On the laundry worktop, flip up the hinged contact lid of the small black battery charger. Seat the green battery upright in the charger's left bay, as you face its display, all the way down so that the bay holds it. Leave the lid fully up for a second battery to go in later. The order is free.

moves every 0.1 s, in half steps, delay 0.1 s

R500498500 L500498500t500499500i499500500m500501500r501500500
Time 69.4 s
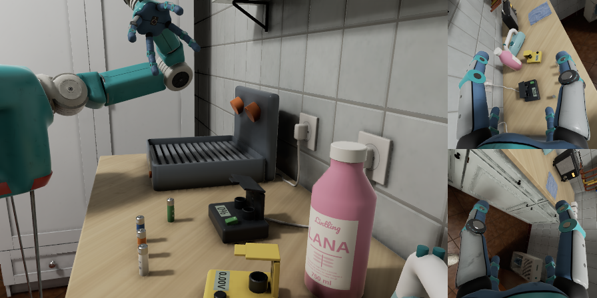C515 R335530312574563477489478403126t500427623i572500623m500572623r428500623e242545328 L470491432543560432420491441126t500573623i573500623m500427623r427500623e462508518

L504508499504496501500t500491500i491500500m500509500r509500500
L513524496510492501500t500488500i488500500m500512500r512500500
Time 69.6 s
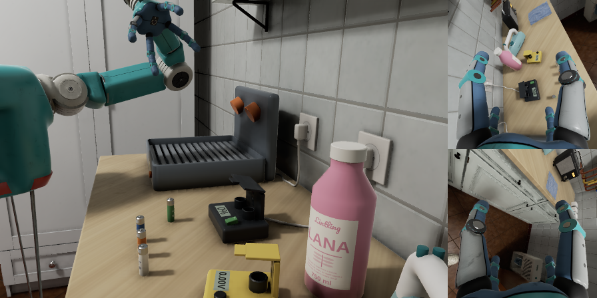C515 R335530312574563477489478403126t500427623i572500623m500572623r428500623e242545328 L470491432543560433420491440126t500572623i572500623m500428623r428500623e462508518

L524546489518486503500t500489500i489500500m500511500r511500500
L534564485524480503500t500491500i489500500m500511500r511500500
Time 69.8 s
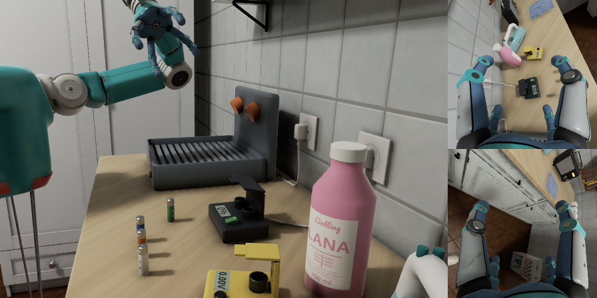C515 R335530312574563477489478403126t500427623i572500623m500572623r428500623e242545328 L472494431545563437423493437113t500563623i563500624m500437624r437500624e462506519

L539576483528478502500t500494500i489500500m500511500r511500500
L539576483528478502500t500495500i489500500m500511500r511500500
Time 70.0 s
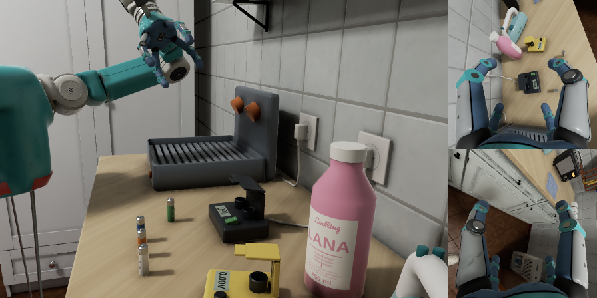C515 R335530312574563477489478403126t500427623i572500623m500572623r428500623e242545328 L476502429549570448428498431103t500558624i558500624m500442624r442500624e460502520

L541576484528476502500t500495500i489500500m500511500r511500500e430360480
L541574484528476504500t500494500i490500500m500510500r510500500e433358444
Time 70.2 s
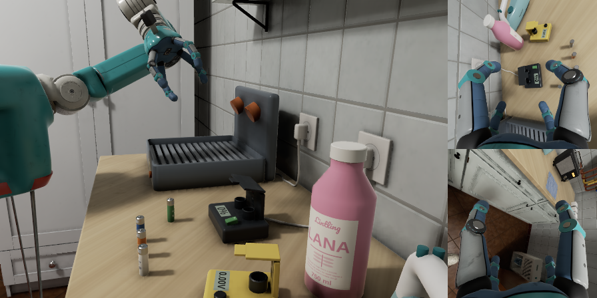C515 R335530312574563477488478403126t500427623i572500623m500572623r428500623e242545328 L481511428552575460434506425093t500555624i551500623m500449623r449500623e455491520

L539576481528476504500t500493500i496500500m500504500r504500500e454386409
R500498500 L542578478528478504500t500492500i496500500m500504500r504500500e485428391
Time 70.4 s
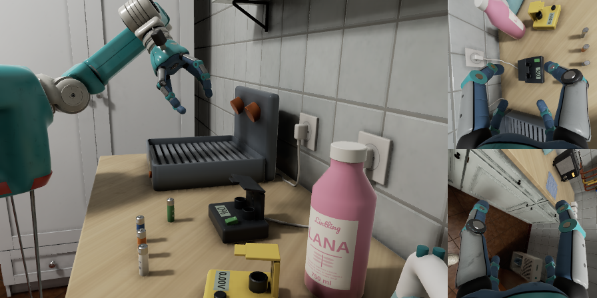C515 R335530312574563477488478403126t500427623i572500623m500572623r428500623e242545328 L485520426554580473441513420084t500552624i545500623m500455623r455500623e447475515

L542580478528478504500t500499500i499500500m500501500r501500500e514470387
L541580480530478504500t500495500i486500498m500514498r514500498e532500389
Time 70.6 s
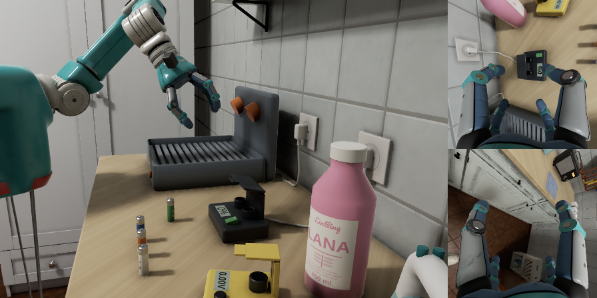C515 R335530312574563477488478403126t500427623i572500623m500572623r428500623e242545328 L490529424555583486448521417078t500547624i544500623m500456623r456500623e445467503

L537578483528478502500t500499500i498500500m500502500r502500500e539522398
L532576486526480502500t500496500e541536411
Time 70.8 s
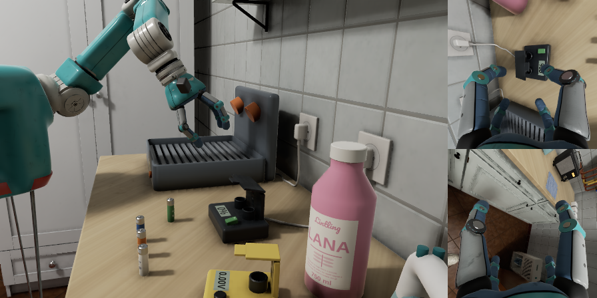C515 R335530312574563477488478403126t500427623i572500623m500572623r428500623e242545328 L494537422554584500455530416072t500546624i539500623m500461623r461500623e448466491

L527576492520484499500t500497499e544550434
L523574497511492493500i503500500m500497500r497500500e540554461
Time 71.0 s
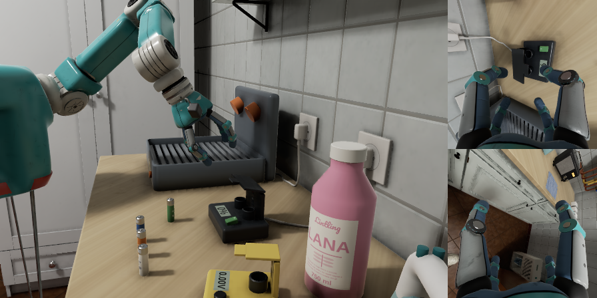C515 R335530312574563477488478403126t500427623i572500623m500572623r428500623e242545328 L498546421553584512461537416072t500545624i540500623m500460623r460500623e452470481

L518568503503498490500e533550480
L511556506501502490500e524540489
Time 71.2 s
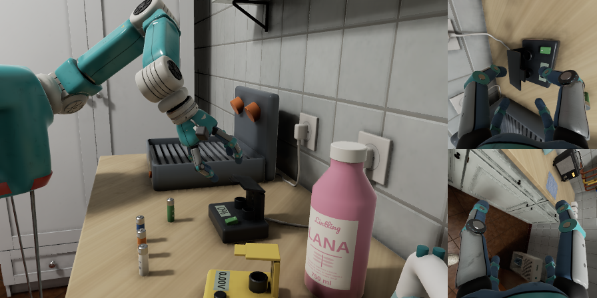C515 R335530312574563477489478403126t500427623i572500623m500572623r428500623e242545328 L500554421556582516464541416071t500543623i542500623m500458623r458500623e457476476

L505538505501502492500e517528494
L502518502e508516497
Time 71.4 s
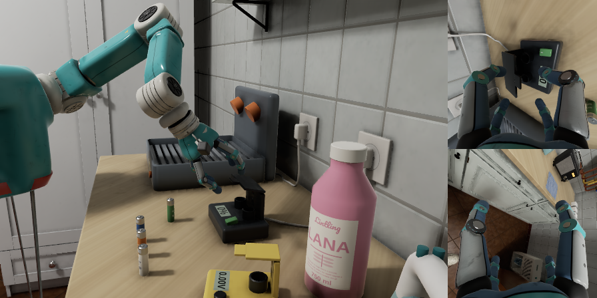C515 R335530312574563477489478403126t500427623i572500623m500572623r428500623e242545328 L501559421558579517465543417071t500542623i542500623m500458623r458500623e460480475

hold
hold
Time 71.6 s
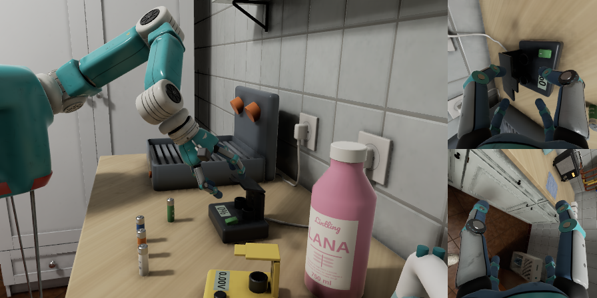C515 R335530312574563477489478403126t500427623i572500623m500572623r428500623e242545328 L502561421559579516465543417072t500542623i542500623m500458623r458500623e461482474

hold
hold
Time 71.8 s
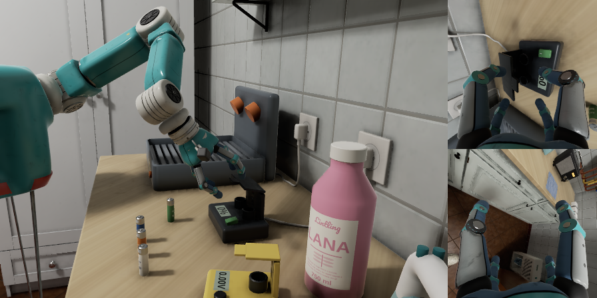C515 R335530312574563477489478403126t500427623i572500623m500572623r428500623e242545328 L502561421559579516465543417072t500542623i542500623m500458623r458500623e461482474

hold
L500494502
hold
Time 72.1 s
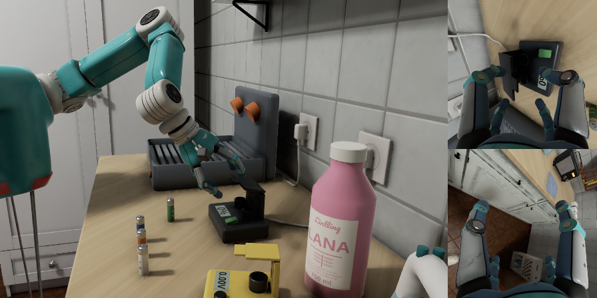C515 R335530312574563477489478403126t500427623i572500623m500572623r428500623e242545328 L502561421559579516465543417072t500542623i542500623m500458623r458500623e461482474

hold
L498498502
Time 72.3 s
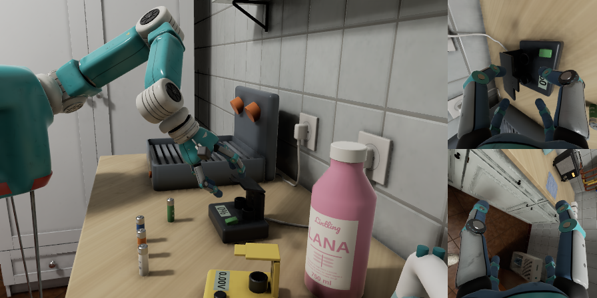C515 R335530312574563477489478403126t500427623i572500623m500572623r428500623e242545328 L502560421559579516465543417072t500542623i542500623m500458623r458500623e460482475

hold
L502498502t500497501i497500500m500503500r503500500
L523506507t500495501i495500500m500505500r505500500
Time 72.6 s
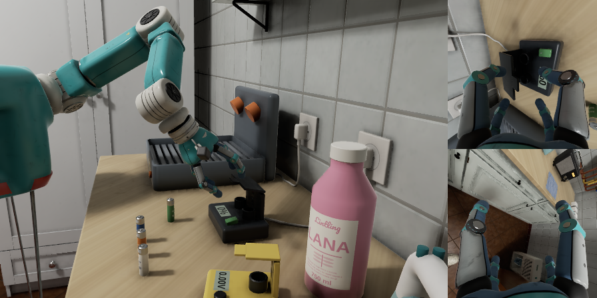C515 R335530312574563477489478403126t500427623i572500623m500572623r428500623e242545328 L501560421559579516465543417072t500542623i542500623m500458623r458500623e460482475

L548514515i495500500m500505500r505500500
L558512518t500495500i495500500m500505500r505500500
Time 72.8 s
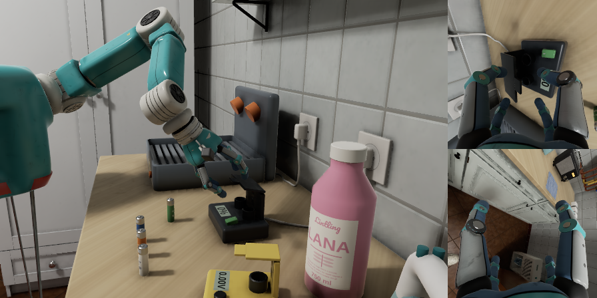C515 R335530312574563477489478403126t500427623i572500623m500572623r428500623e242545328 L505561422559579516465543417066t500539623i540500623m500460623r460500623e461482475

L552502516t500495500i495500500m500505500r505500500
L535482511t500496499i496500499m500504499r504500499
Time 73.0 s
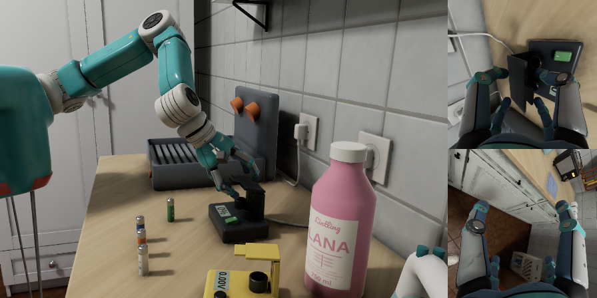C515 R335530312574563477489478403126t500427623i572500623m500572623r428500623e242545328 L511563424559579517465543417061t500537623i537500623m500463623r463500623e462484475

L515464506t500488497i483500496m500517496r517500496
L511458506500500502500t500496499i495500499m500505499r505500499
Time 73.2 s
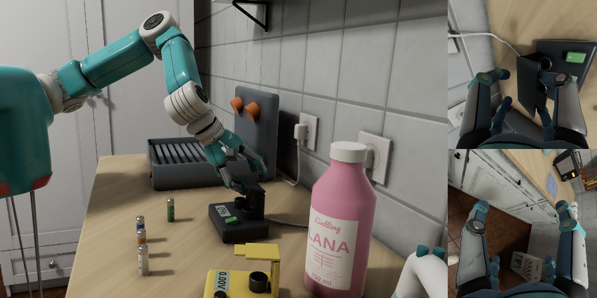C515 R335530312574563477489478403126t500427623i572500623m500572623r428500623e242545328 L515561425559579516465543417055t500534623i534500623m500466623r466500623e462484476

L517464506499500506500t500492498i489500497m500511497r512500497
L523474507499500508500t500505502i506500502m500494502r494500502
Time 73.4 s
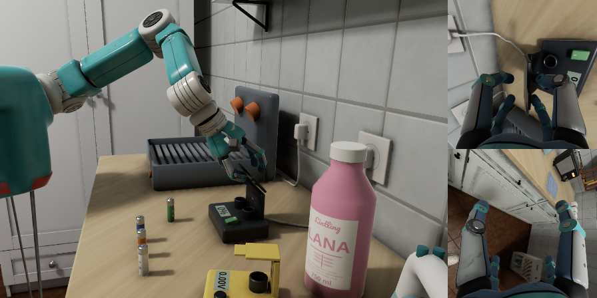C515 R335530312574563477489478403126t500427623i572500623m500572623r428500623e242545328 L516557425558580516465543417042t500528622i527500621m500473621r473500622e461483477

L527480508497500508500
L531486508497500508500e507512509
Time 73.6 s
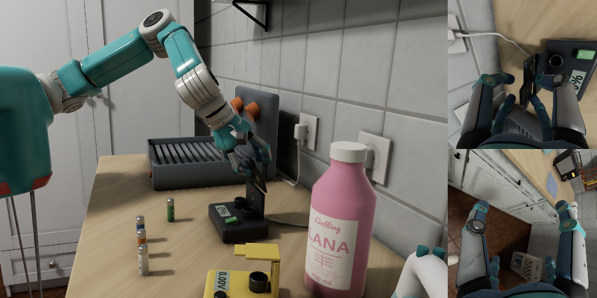C515 R335530312574563477489478403126t500427623i572500623m500572623r428500623e242545328 L518555426556581516464541417040t500527622i526500621m500474621r474500621e461483478

L531490510497500506500r495500501
L529492510499500506500t500501500r498500500
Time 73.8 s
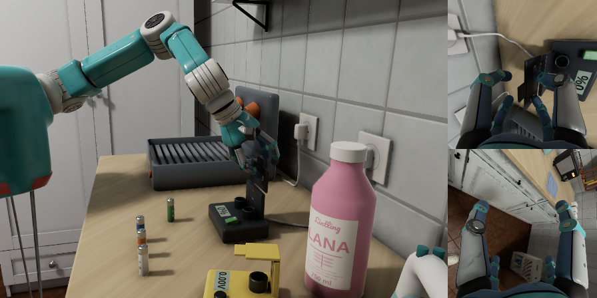C515 R335530312574563477489478403126t500427623i572500623m500572623r428500623e242545328 L522553427553583515462539416051t500533624i532500623m500468623r468500623e462484479

L523490507
L518482505500500502500r501500500
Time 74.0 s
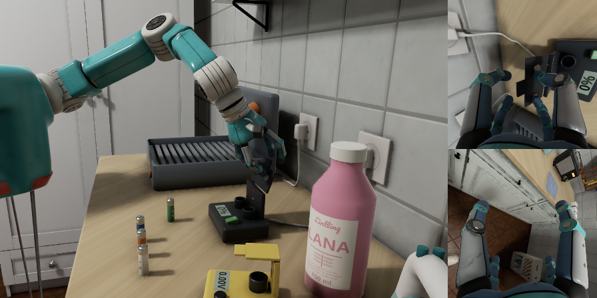C515 R335530312574563477489478403126t500427623i572500623m500572623r428500623e242545328 L525552428551585514462538416052t500533624i532500623m500468623r466500623e462485480

L509472505
L480474501500506502500
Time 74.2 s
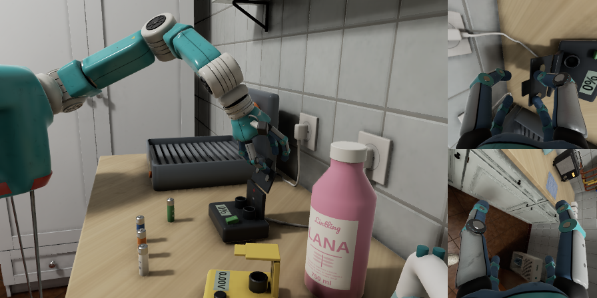C515 R335530312574563477489478403126t500427623i572500623m500572623r428500623e242545328 L527551428551585514461537416053t500533624i533500623m500467623r466500623e463485479

L446484494499510504500
L419490490499514506500
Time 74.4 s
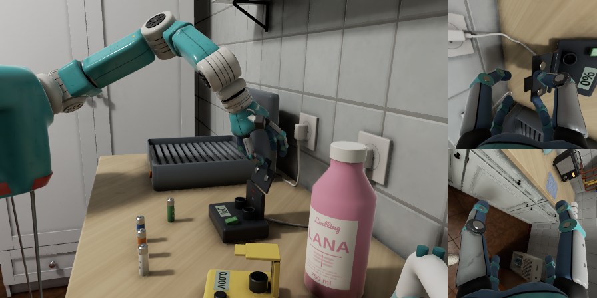C515 R335530312574563477489478403126t500427623i572500623m500572623r428500623e242545328 L525549428551585513460537416053t500533624i533500623m500467623r466500623e462484481

L403494488499518508500
L398502494499520510500e494496540
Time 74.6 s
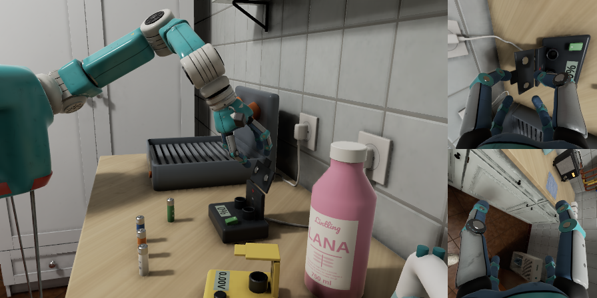C515 R335530312574563477489478403126t500427623i572500623m500572623r428500623e242545328 L514548426549587510453536419053t500533624i533500623m500467623r467500623e461482484

L397512499499520510500e497502538
L402526506499518510500e497504532
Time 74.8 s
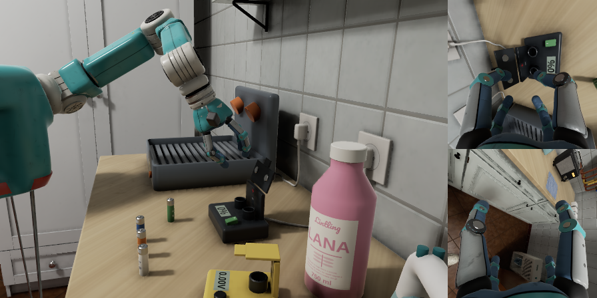C515 R335530312574563477489478403126t500427623i572500623m500572623r428500623e242545328 L503548426547588505446534423053t500533624i533500623m500467623r467500623e460481489

L406534509499518510500e495496523
L408542511501518510500
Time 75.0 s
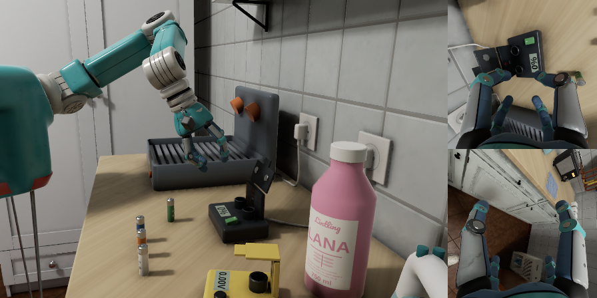C515 R335530312574563477489478403126t500427623i572500623m500572623r428500623e242545328 L492552426544590502439531427053t500533624i533500623m500467623r467500623e460481493

L409544513501518510500
L421546513499512508500
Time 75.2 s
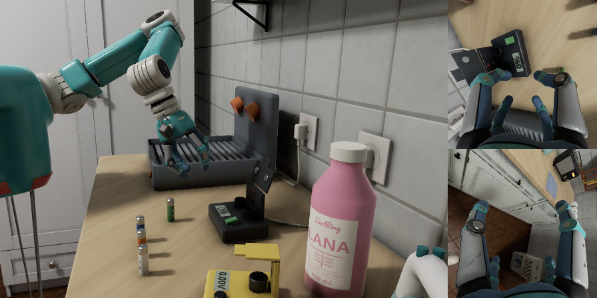C515 R335530312574563477489478403126t500427623i572500623m500572623r428500623e242545328 L482557427541591499434530431053t500533624i533500623m500467623r467500623e459481495

L438544509499506504500
L454540508500502502500
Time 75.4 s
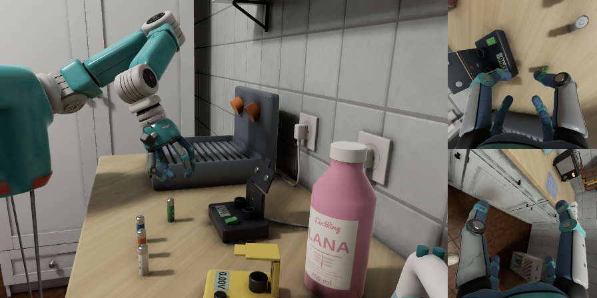C515 R335530312574563477489478403126t500427623i572500623m500572623r428500623e242545328 L474562429539592497430528434053t500533624i533500623m500467623r467500623e459481496

L467532503
L481518503
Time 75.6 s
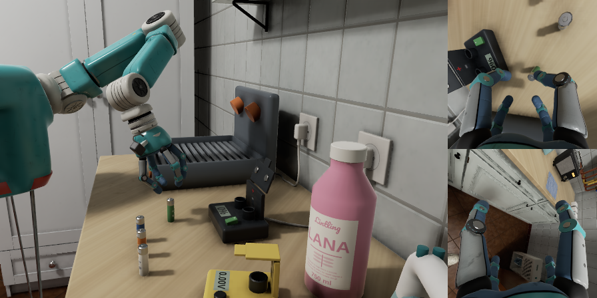C515 R335530312574563477489478403126t500427623i572500623m500572623r428500623e242545328 L470566429539592497430527434053t500533624i533500623m500467623r467500623e460481494

hold
L500500502
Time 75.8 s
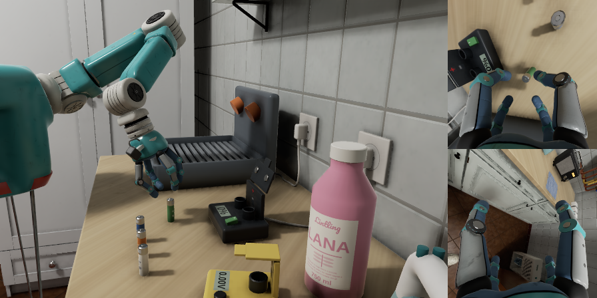C515 R335530312574563477489478403126t500427623i572500623m500572623r428500623e242545328 L469568429539592497430527434053t500533624i533500623m500467623r467500623e460481492

hold
Lt500496500i496500500m500504500r504500500
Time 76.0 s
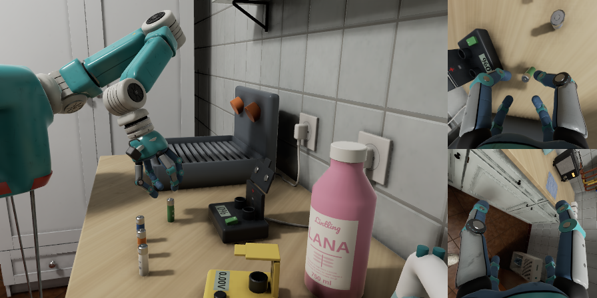C515 R335530312574563477489478403126t500427623i572500623m500572623r428500623e242545328 L469568430539592497430527434053t500533624i533500623m500467623r467500623e460481492

L502506500t500494500i495500500m500505500r506500500
L506514501i495500500m500505500
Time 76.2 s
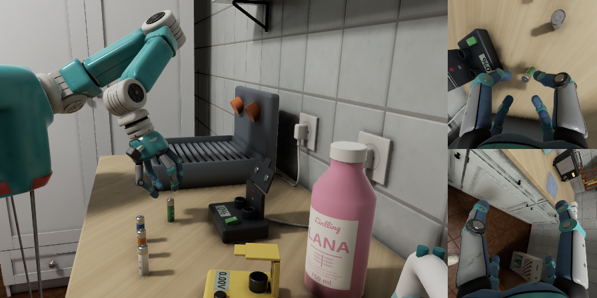C515 R335530312574563477489478403126t500427623i572500623m500572623r428500623e242545328 L469568429539592497430527434050t500531624i531500623m500469623r468500623e460481492

L508520501t500494500i495500500m500505500r506500500
L506522501t500494500i495500500m500505500r506500500
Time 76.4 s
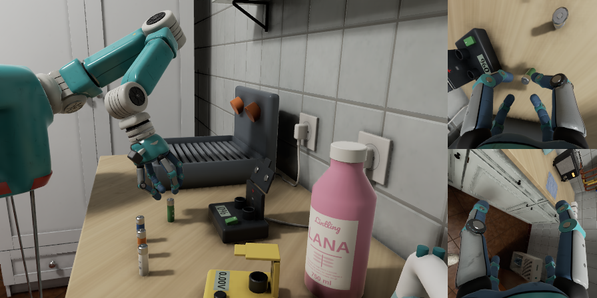C515 R335530312574563477489478403126t500427623i572500623m500572623r428500623e242545328 L470570430539592497430527434043t500528623i528500623m500472623r472500623e460482491

L504520501t500494500i495500500m500505500r506500500
L502518500t500494500i495500500m500505500r506500500
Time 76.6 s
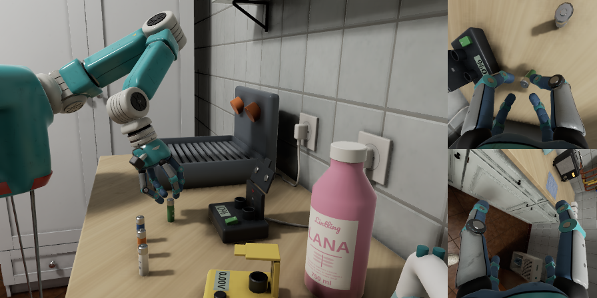C515 R335530312574563477489478403126t500427623i572500623m500572623r428500623e242545328 L470573430539592497430527434036t500524624i526500623m500474623r475500624e461482490

L500518500t500494500i495500500m500505500r506500500
L498516500t500494500i495500500m500505500r506500500
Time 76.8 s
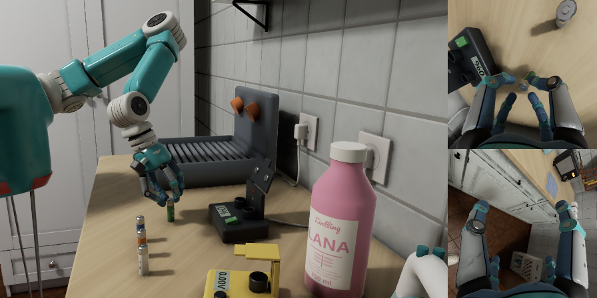C515 R335530312574563477489478403126t500427623i572500623m500572623r428500623e242545328 L470575429539592497430527434030t500521624i523500623m500477623r478500624e461483488

L498508502t500494500i495500500m500505500r506500500
L500502502t500494500i494500500m500506500r506500500
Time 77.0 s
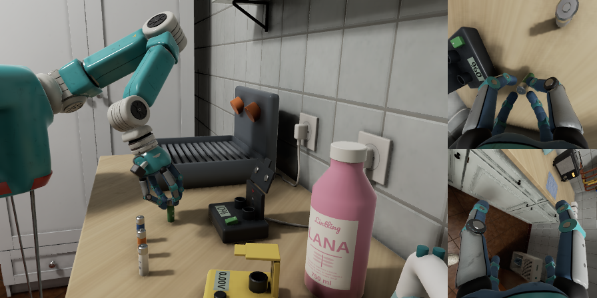C515 R335530312574563477489478403126t500427623i572500623m500572623r428500623e242545328 L470576429539592497430527434025t500518624i521500623m500479623r481500624e462483487

Lt500494500i494500500m500506500r506500500
Lt500494500i494500500m500506500r506500500
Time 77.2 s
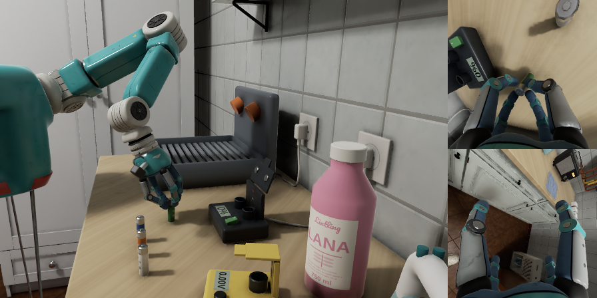C515 R335530312574563477489478403126t500427623i572500623m500572623r428500623e242545328 L470577429539592497430527434018t500513624i517500624m500483624r485500624e462483487

Lt500499499i494500499m500501499r507500499
Li494500499m500501499r502500499
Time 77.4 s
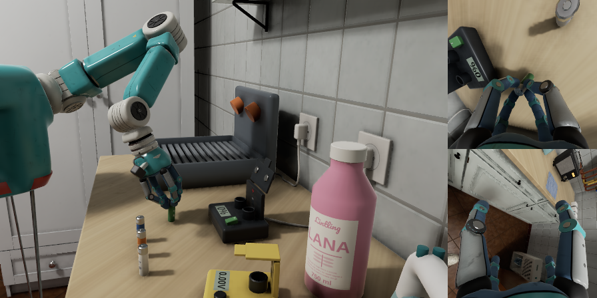C515 R335530312574563477489478403126t500427623i572500623m500572623r428500623e242545328 L470577429539592497430527434015t500512624i515500624m500484624r487500624e462483487

Lt500494497i493500497m500509496r508500496
Lt500489495i488500493m500515493r513500492
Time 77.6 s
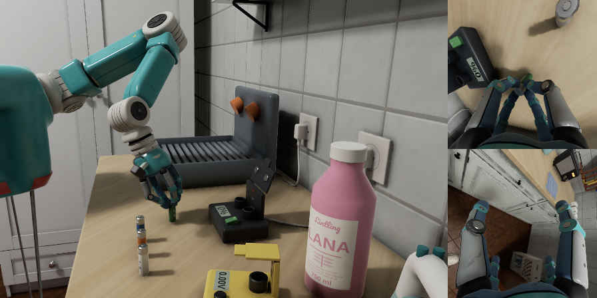C515 R335530312574563477489478403126t500427623i572500623m500572623r428500623e242545328 L470577429539592497430527434016t500512623i514500624m500483624r487500624e462483487

L498496500i488500493m500515493r514500492
L498480500i488500493
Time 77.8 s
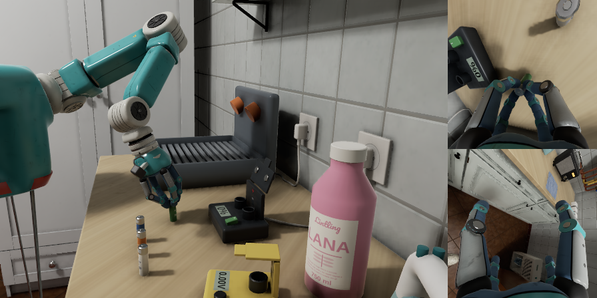C515 R335530312574563477489478403126t500427623i572500623m500572623r428500623e242545328 L470577429539592497430527434013t500510623i513500624m500485623r488500624e462483487

L500462500
L502438502e490494539
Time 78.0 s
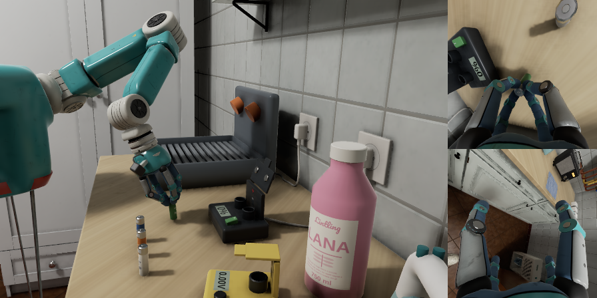C515 R335530312574563477489478403126t500427623i572500623m500572623r428500623e242545328 L470575429539592497430527434012t500510623i513500623m500485623r488500623e461483487

L504422503e490494545
L524424501500494500500e491494535
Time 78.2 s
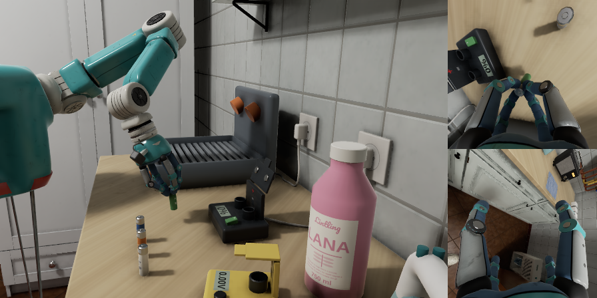C515 R335530312574563477489478403126t500427623i572500623m500572623r428500623e242545328 L471568429539592497430527434012t500510623i513500623m500485623r488500623e460482491

L549436499500484498500e493494519
L577460499500476498500
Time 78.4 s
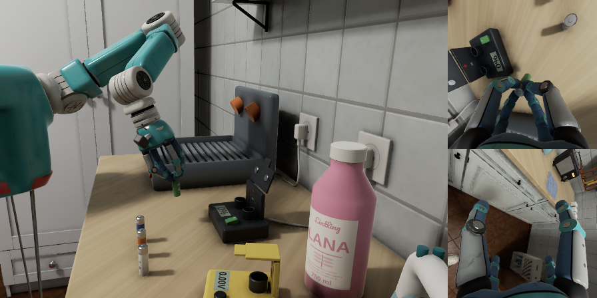C515 R335530312574563477489478403126t500427623i572500623m500572623r428500623e242545328 L474560430539592498432527432012t500510623i513500623m500485623r488500623e459481496

L595482497500470498500
L603496499500468498500
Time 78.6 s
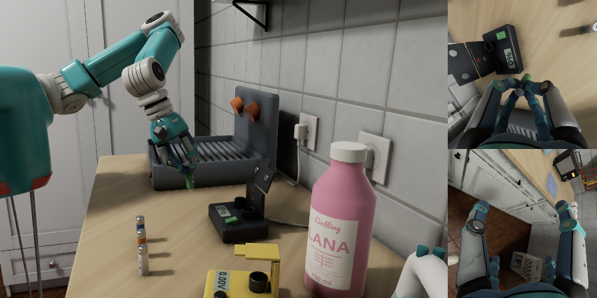C515 R335530312574563477489478403126t500427623i572500623m500572623r428500623e242545328 L483557429539592502439528426012t500510623i513500623m500485623r488500623e459481496

L603500499500470498500
L587506502500478498500
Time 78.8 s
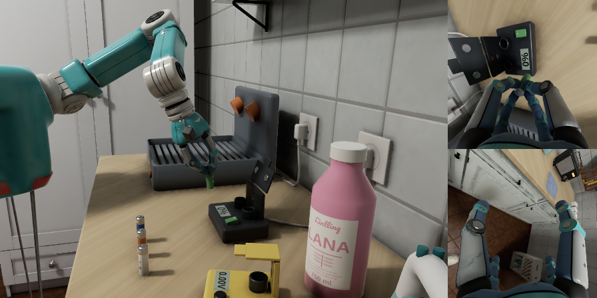C515 R335530312574563477488478403126t500427623i572500623m500572623r428500623e242545328 L494557429539592507449528419012t500510623i513500623m500485623r488500623e459481492

L566512505500486498500t500490495i487500493m500516492r514500492
L548516507500492498500t500491495i489499494m500514493r513499493
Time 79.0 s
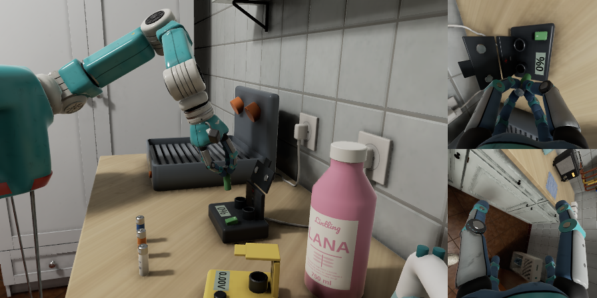C515 R335530312574563477488478403126t500427623i572500623m500572623r428500623e242545328 L503558429538592510455528415012t500510623i513500623m500485623r488500623e460481488

L533516509
L517510506
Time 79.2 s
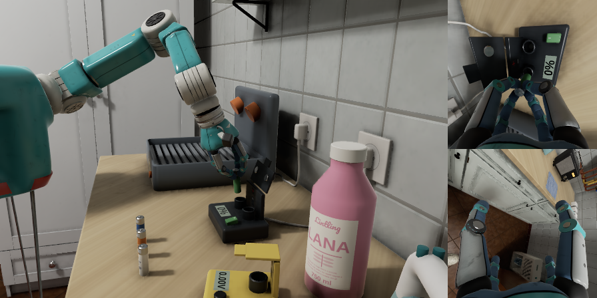C515 R335530312574563477489478403126t500427623i572500623m500572623r428500623e242545328 L508560430538592511457529414012t500510623i513500623m500485623r488500623e461482485

L506502503i488499494
hold
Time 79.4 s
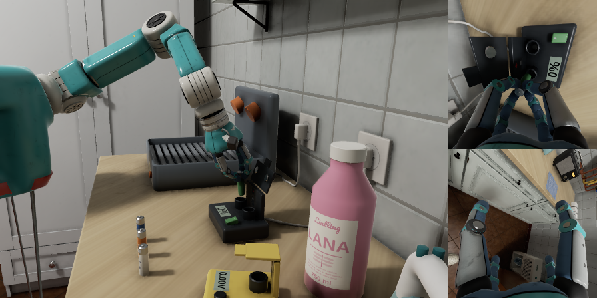C515 R335530312574563477489478403126t500427623i572500623m500572623r428500623e242545328 L509561430539592511457528414012t500510623i513500623m500485623r488500623e461483485

hold
L496504499501500494500i489499494r512499494
L494510497501500490500
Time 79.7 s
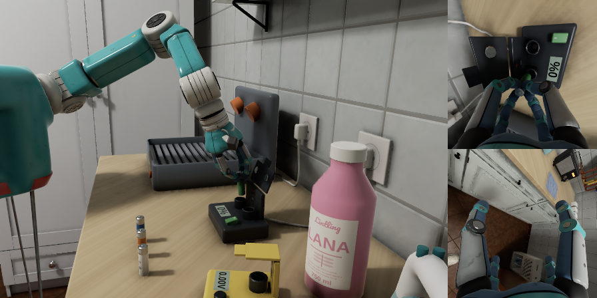C515 R335530312574563477489478403126t500427623i572500623m500572623r428500623e242545328 L509561430539592511457529414012t500510623i513500623m500485623r488500623e462483485

L492510497503502492500
L492506499e504506499
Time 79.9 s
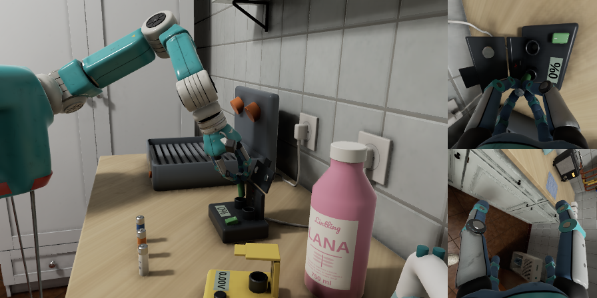C515 R335530312574563477489478403126t500427623i572500623m500572623r428500623e242545328 L509563430542590512458531415012t500510623i513500623m500485623r488500623e461483484

L492504501500500500500
L492504501
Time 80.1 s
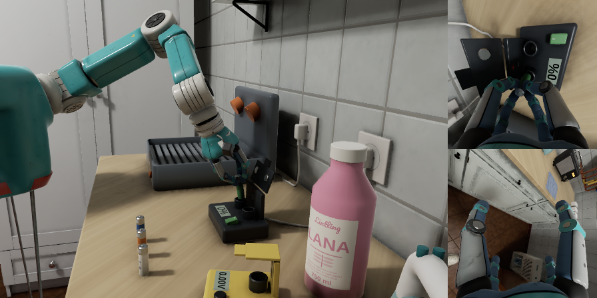C515 R335530312574563477488478403126t500427623i572500623m500572623r428500623e242545328 L508564430543589512458532415012t500510623i513500623m500485623r488500623e462483484

L492502499
L494502499
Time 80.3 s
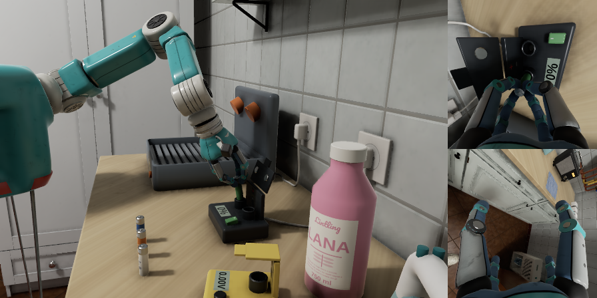C515 R335530312574563477489478403126t500427623i572500623m500572623r428500623e242545328 L507564430543589512458532415012t500510623i513500623m500485623r488500623e462484484

L502504500499500508500i489499495r512499494
L508506503496500514500
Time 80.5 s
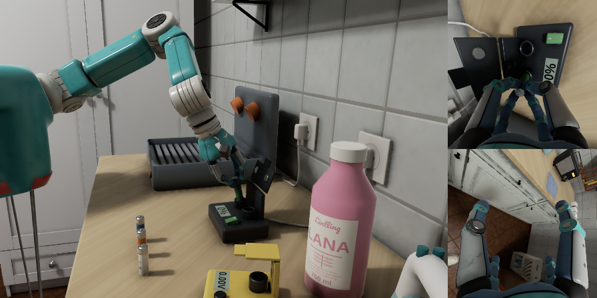C515 R335530312574563477489478403126t500427623i572500623m500572623r428500623e242545328 L507564429543589512458532415011t500510623i513500623m500485623r488500624e462484484

L509506505496500512500t500490494i488499494m500515492r514499492
Lt500489494i486499493m500517492r515499492
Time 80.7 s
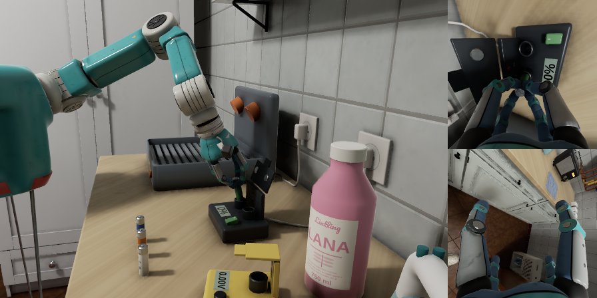C515 R335530312574563477489478403126t500427623i572500623m500572623r428500623e242545328 L507565429539591511457529415011t500510623i513500623m500485623r488500624e462484484

Lt500488493i485499492m500519490r517499490
Li485499492r517499491
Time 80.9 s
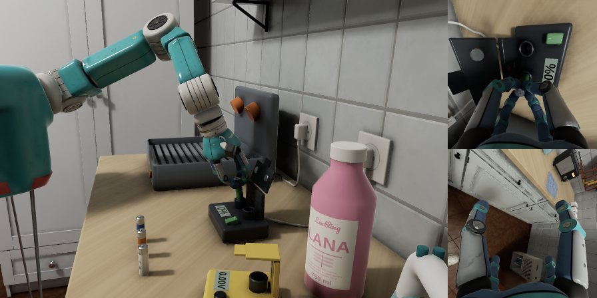C515 R335530312574563477489478403126t500427623i572500623m500572623r428500623e242545328 L508565430537592510456527414011t500509623i513500623m500485623r489500623e462485484

L502504502500500502500i485499492r516499491
L507510505497500510500t500488493i485499492r516499491
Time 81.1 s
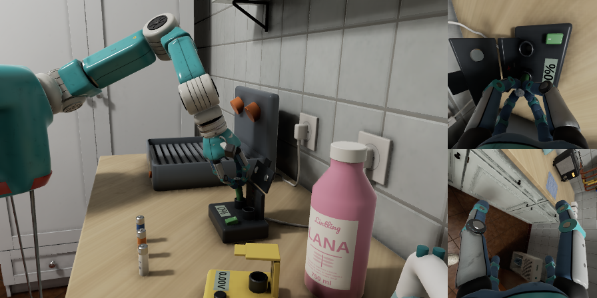C515 R335530312574563477489478403126t500427623i572500623m500572623r428500623e242545328 L508565430537592510456527414011t500509623i513500623m500485623r489500623e462485484

L513518506495500518500i485499492r516499491
L513522506496500516500i485499492r516499491e504508488
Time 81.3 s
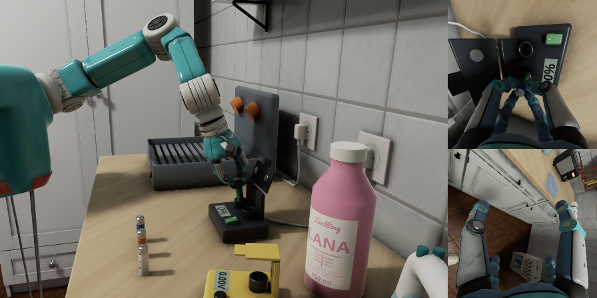C515 R335530312574563477489478403126t500427623i572500623m500572623r428500623e242545328 L508565430535593509455525414011t500509623i513500623m500485623r489500623e463485484

L509526505499500510500i485499492r516499491e500502486
L505526505i485498492m501519490r516498491
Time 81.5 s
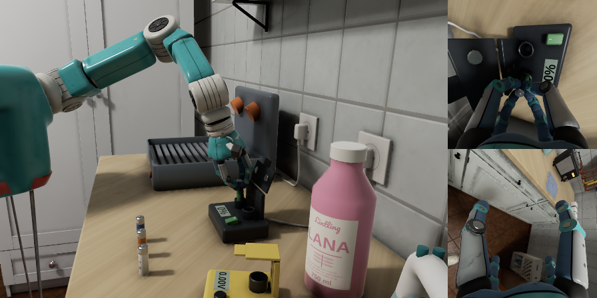C515 R335530312574563477489478403126t500427623i572500623m500572623r428500623e242545328 L509567430529595508454521414011t500509623i513500623m500485623r489500623e463486484

L503524505i485498492m501519490r516498491
Li485498492m501519490r516498491
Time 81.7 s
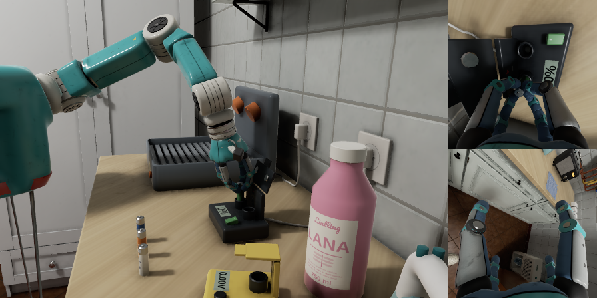C515 R335530312574563477488478403126t500427623i572500623m500572623r428500623e242545328 L509568430528596508453520414011t500509623i513500623m500485623r489500623e463486483

Li485498492m501519490r515498491
L501516504i485498493m501519491r515498492
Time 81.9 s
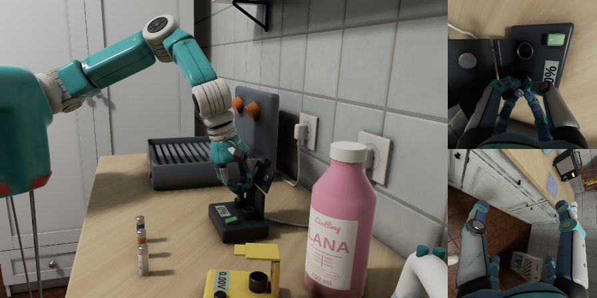C515 R334530312574563477488478403126t500427623i572500623m500572623r428500623e242545328 L510569430528596507454520414011t500509622i513500623m500485623r489500623e463486482

Li485498492m501519490r515498492
Lt500491495i488499494m501514493r511499494
L501510504t500497498i496499498m500505498r504499498
L501506504t500501500i501500500m500499500r499500500
L501504504t500502500i502500500m500498500r498500500
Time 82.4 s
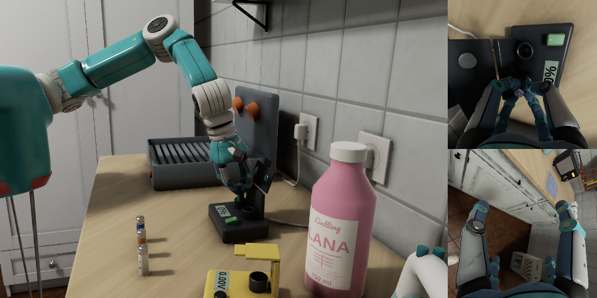C515 R335530312574563477488478403126t500427623i572500623m500572623r428500623e242545328 L510569430528596507454520414012t500509622i514500623m500484623r489500623e463486482

L500498502t500503500i503500500m500497500r497500500
L500486502t500504500i504500500m500496500r496500500
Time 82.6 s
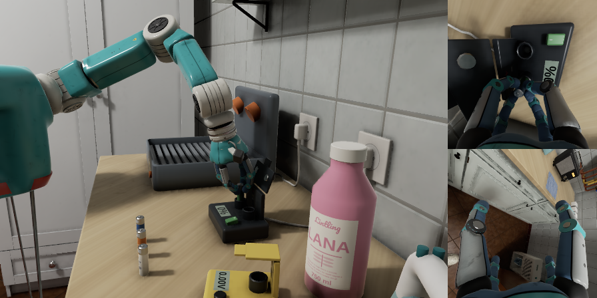C515 R335530312574563477489478403126t500427623i572500623m500572623r428500623e242545328 L510569430528596508453520414014t500511622i515500623m500483623r488500623e463486482

L496470501t500515500i513500500m500487500r487500500
L486458498500500498500t500514501i511500500m500489500r487500500
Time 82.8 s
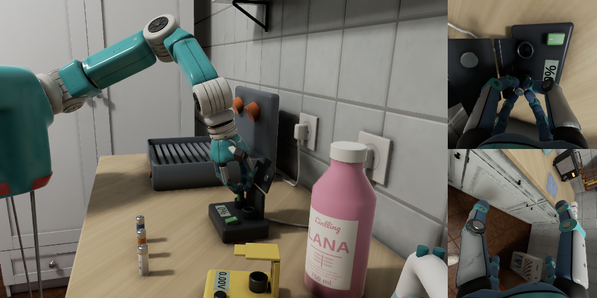C515 R335530312574563477489478403126t500427623i572500623m500572623r428500623e242545328 L510567430527596508454520414019t500513622i517500623m500481623r485500623e463485483

L471450494501500494500i508500500m500494500
L453442487501500490500
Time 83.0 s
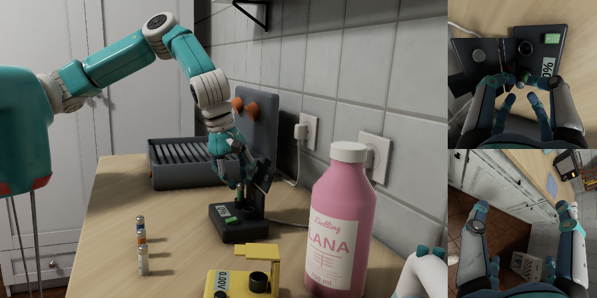C515 R335530312574563477489478403126t500427623i572500623m500572623r428500623e242545328 L508563430529596508454521414038t500524623i525500623m500473623r477500623e462484484

L444438484504498486500
L451448487504498488500
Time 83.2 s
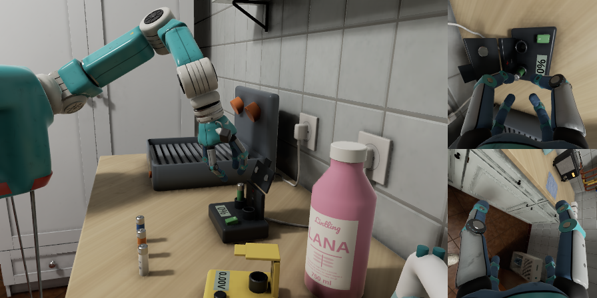C515 R335530312574563477489478403126t500427623i572500623m500572623r428500623e242545328 L502557428533594509455524414040t500526623i526500623m500473623r474500623e460481486

L467464491503500492500
L484482496
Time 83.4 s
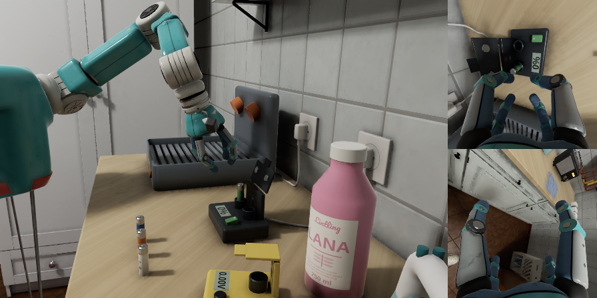C515 R335530312574563477489478403126t500427623i572500623m500572623r428500623e242545328 L498551427536593510456527414040t500526623i527500623m500473623r473500623e458477486

L496494499500500498500
L498498500
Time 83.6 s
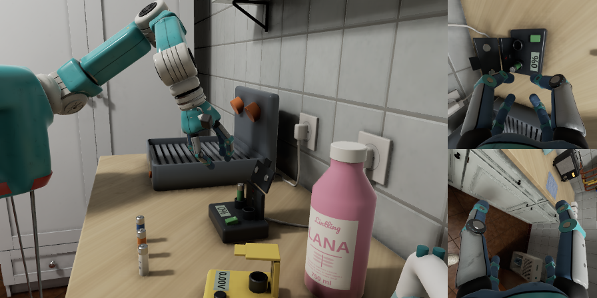C515 R335530312574563477489478403126t500427623i572500623m500572623r428500623e242545328 L497550426537592511456528414040t500526623i527500623m500473623r473500623e457476486

hold
hold
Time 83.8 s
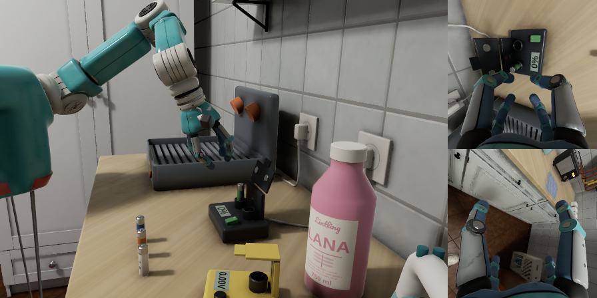C515 R335530312574563477489478403126t500427623i572500623m500572623r428500623e242545328 L496550426538592511456528414040t500526623i527500623m500473623r473500623e457476486

L500498502
hold
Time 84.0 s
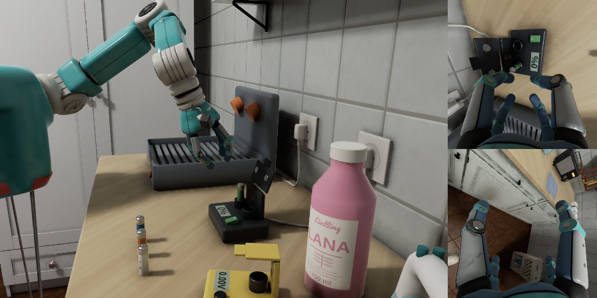C515 R335530312574563477489478403126t500427623i572500623m500572623r428500623e242545328 L496550426538592511456528414040t500526623i527500623m500473623r473500623e457476486

hold
hold
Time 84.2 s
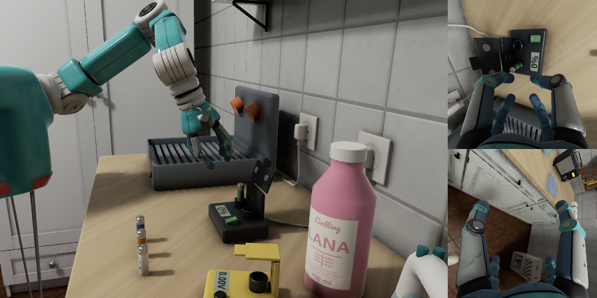C515 R335530312574563477489478403126t500427623i572500623m500572623r428500623e242545328 L496550426538592511456528414040t500526623i527500623m500473623r473500623e457476486

hold
hold
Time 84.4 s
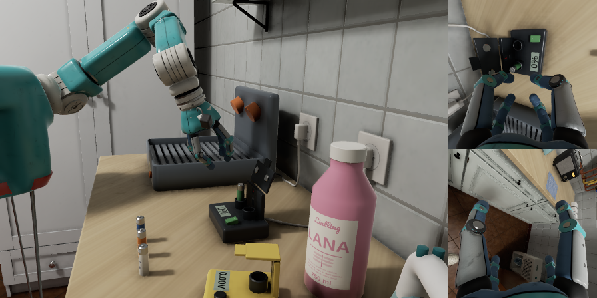C515 R335530312574563477489478403126t500427623i572500623m500572623r428500623e242545328 L496550426538592511456528414040t500526623i527500623m500473623r473500623e457476486

hold
hold
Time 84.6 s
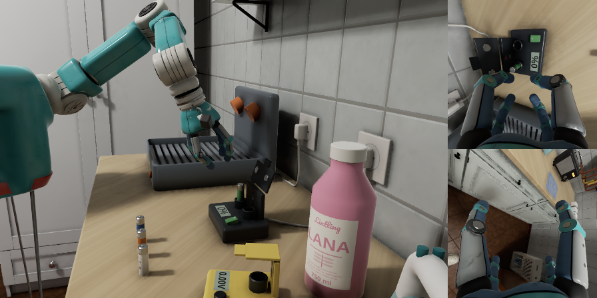C515 R335530312574563477489478403126t500427623i572500623m500572623r428500623e242545328 L496550426538592511456528414040t500526623i527500623m500473623r473500623e457476486

done
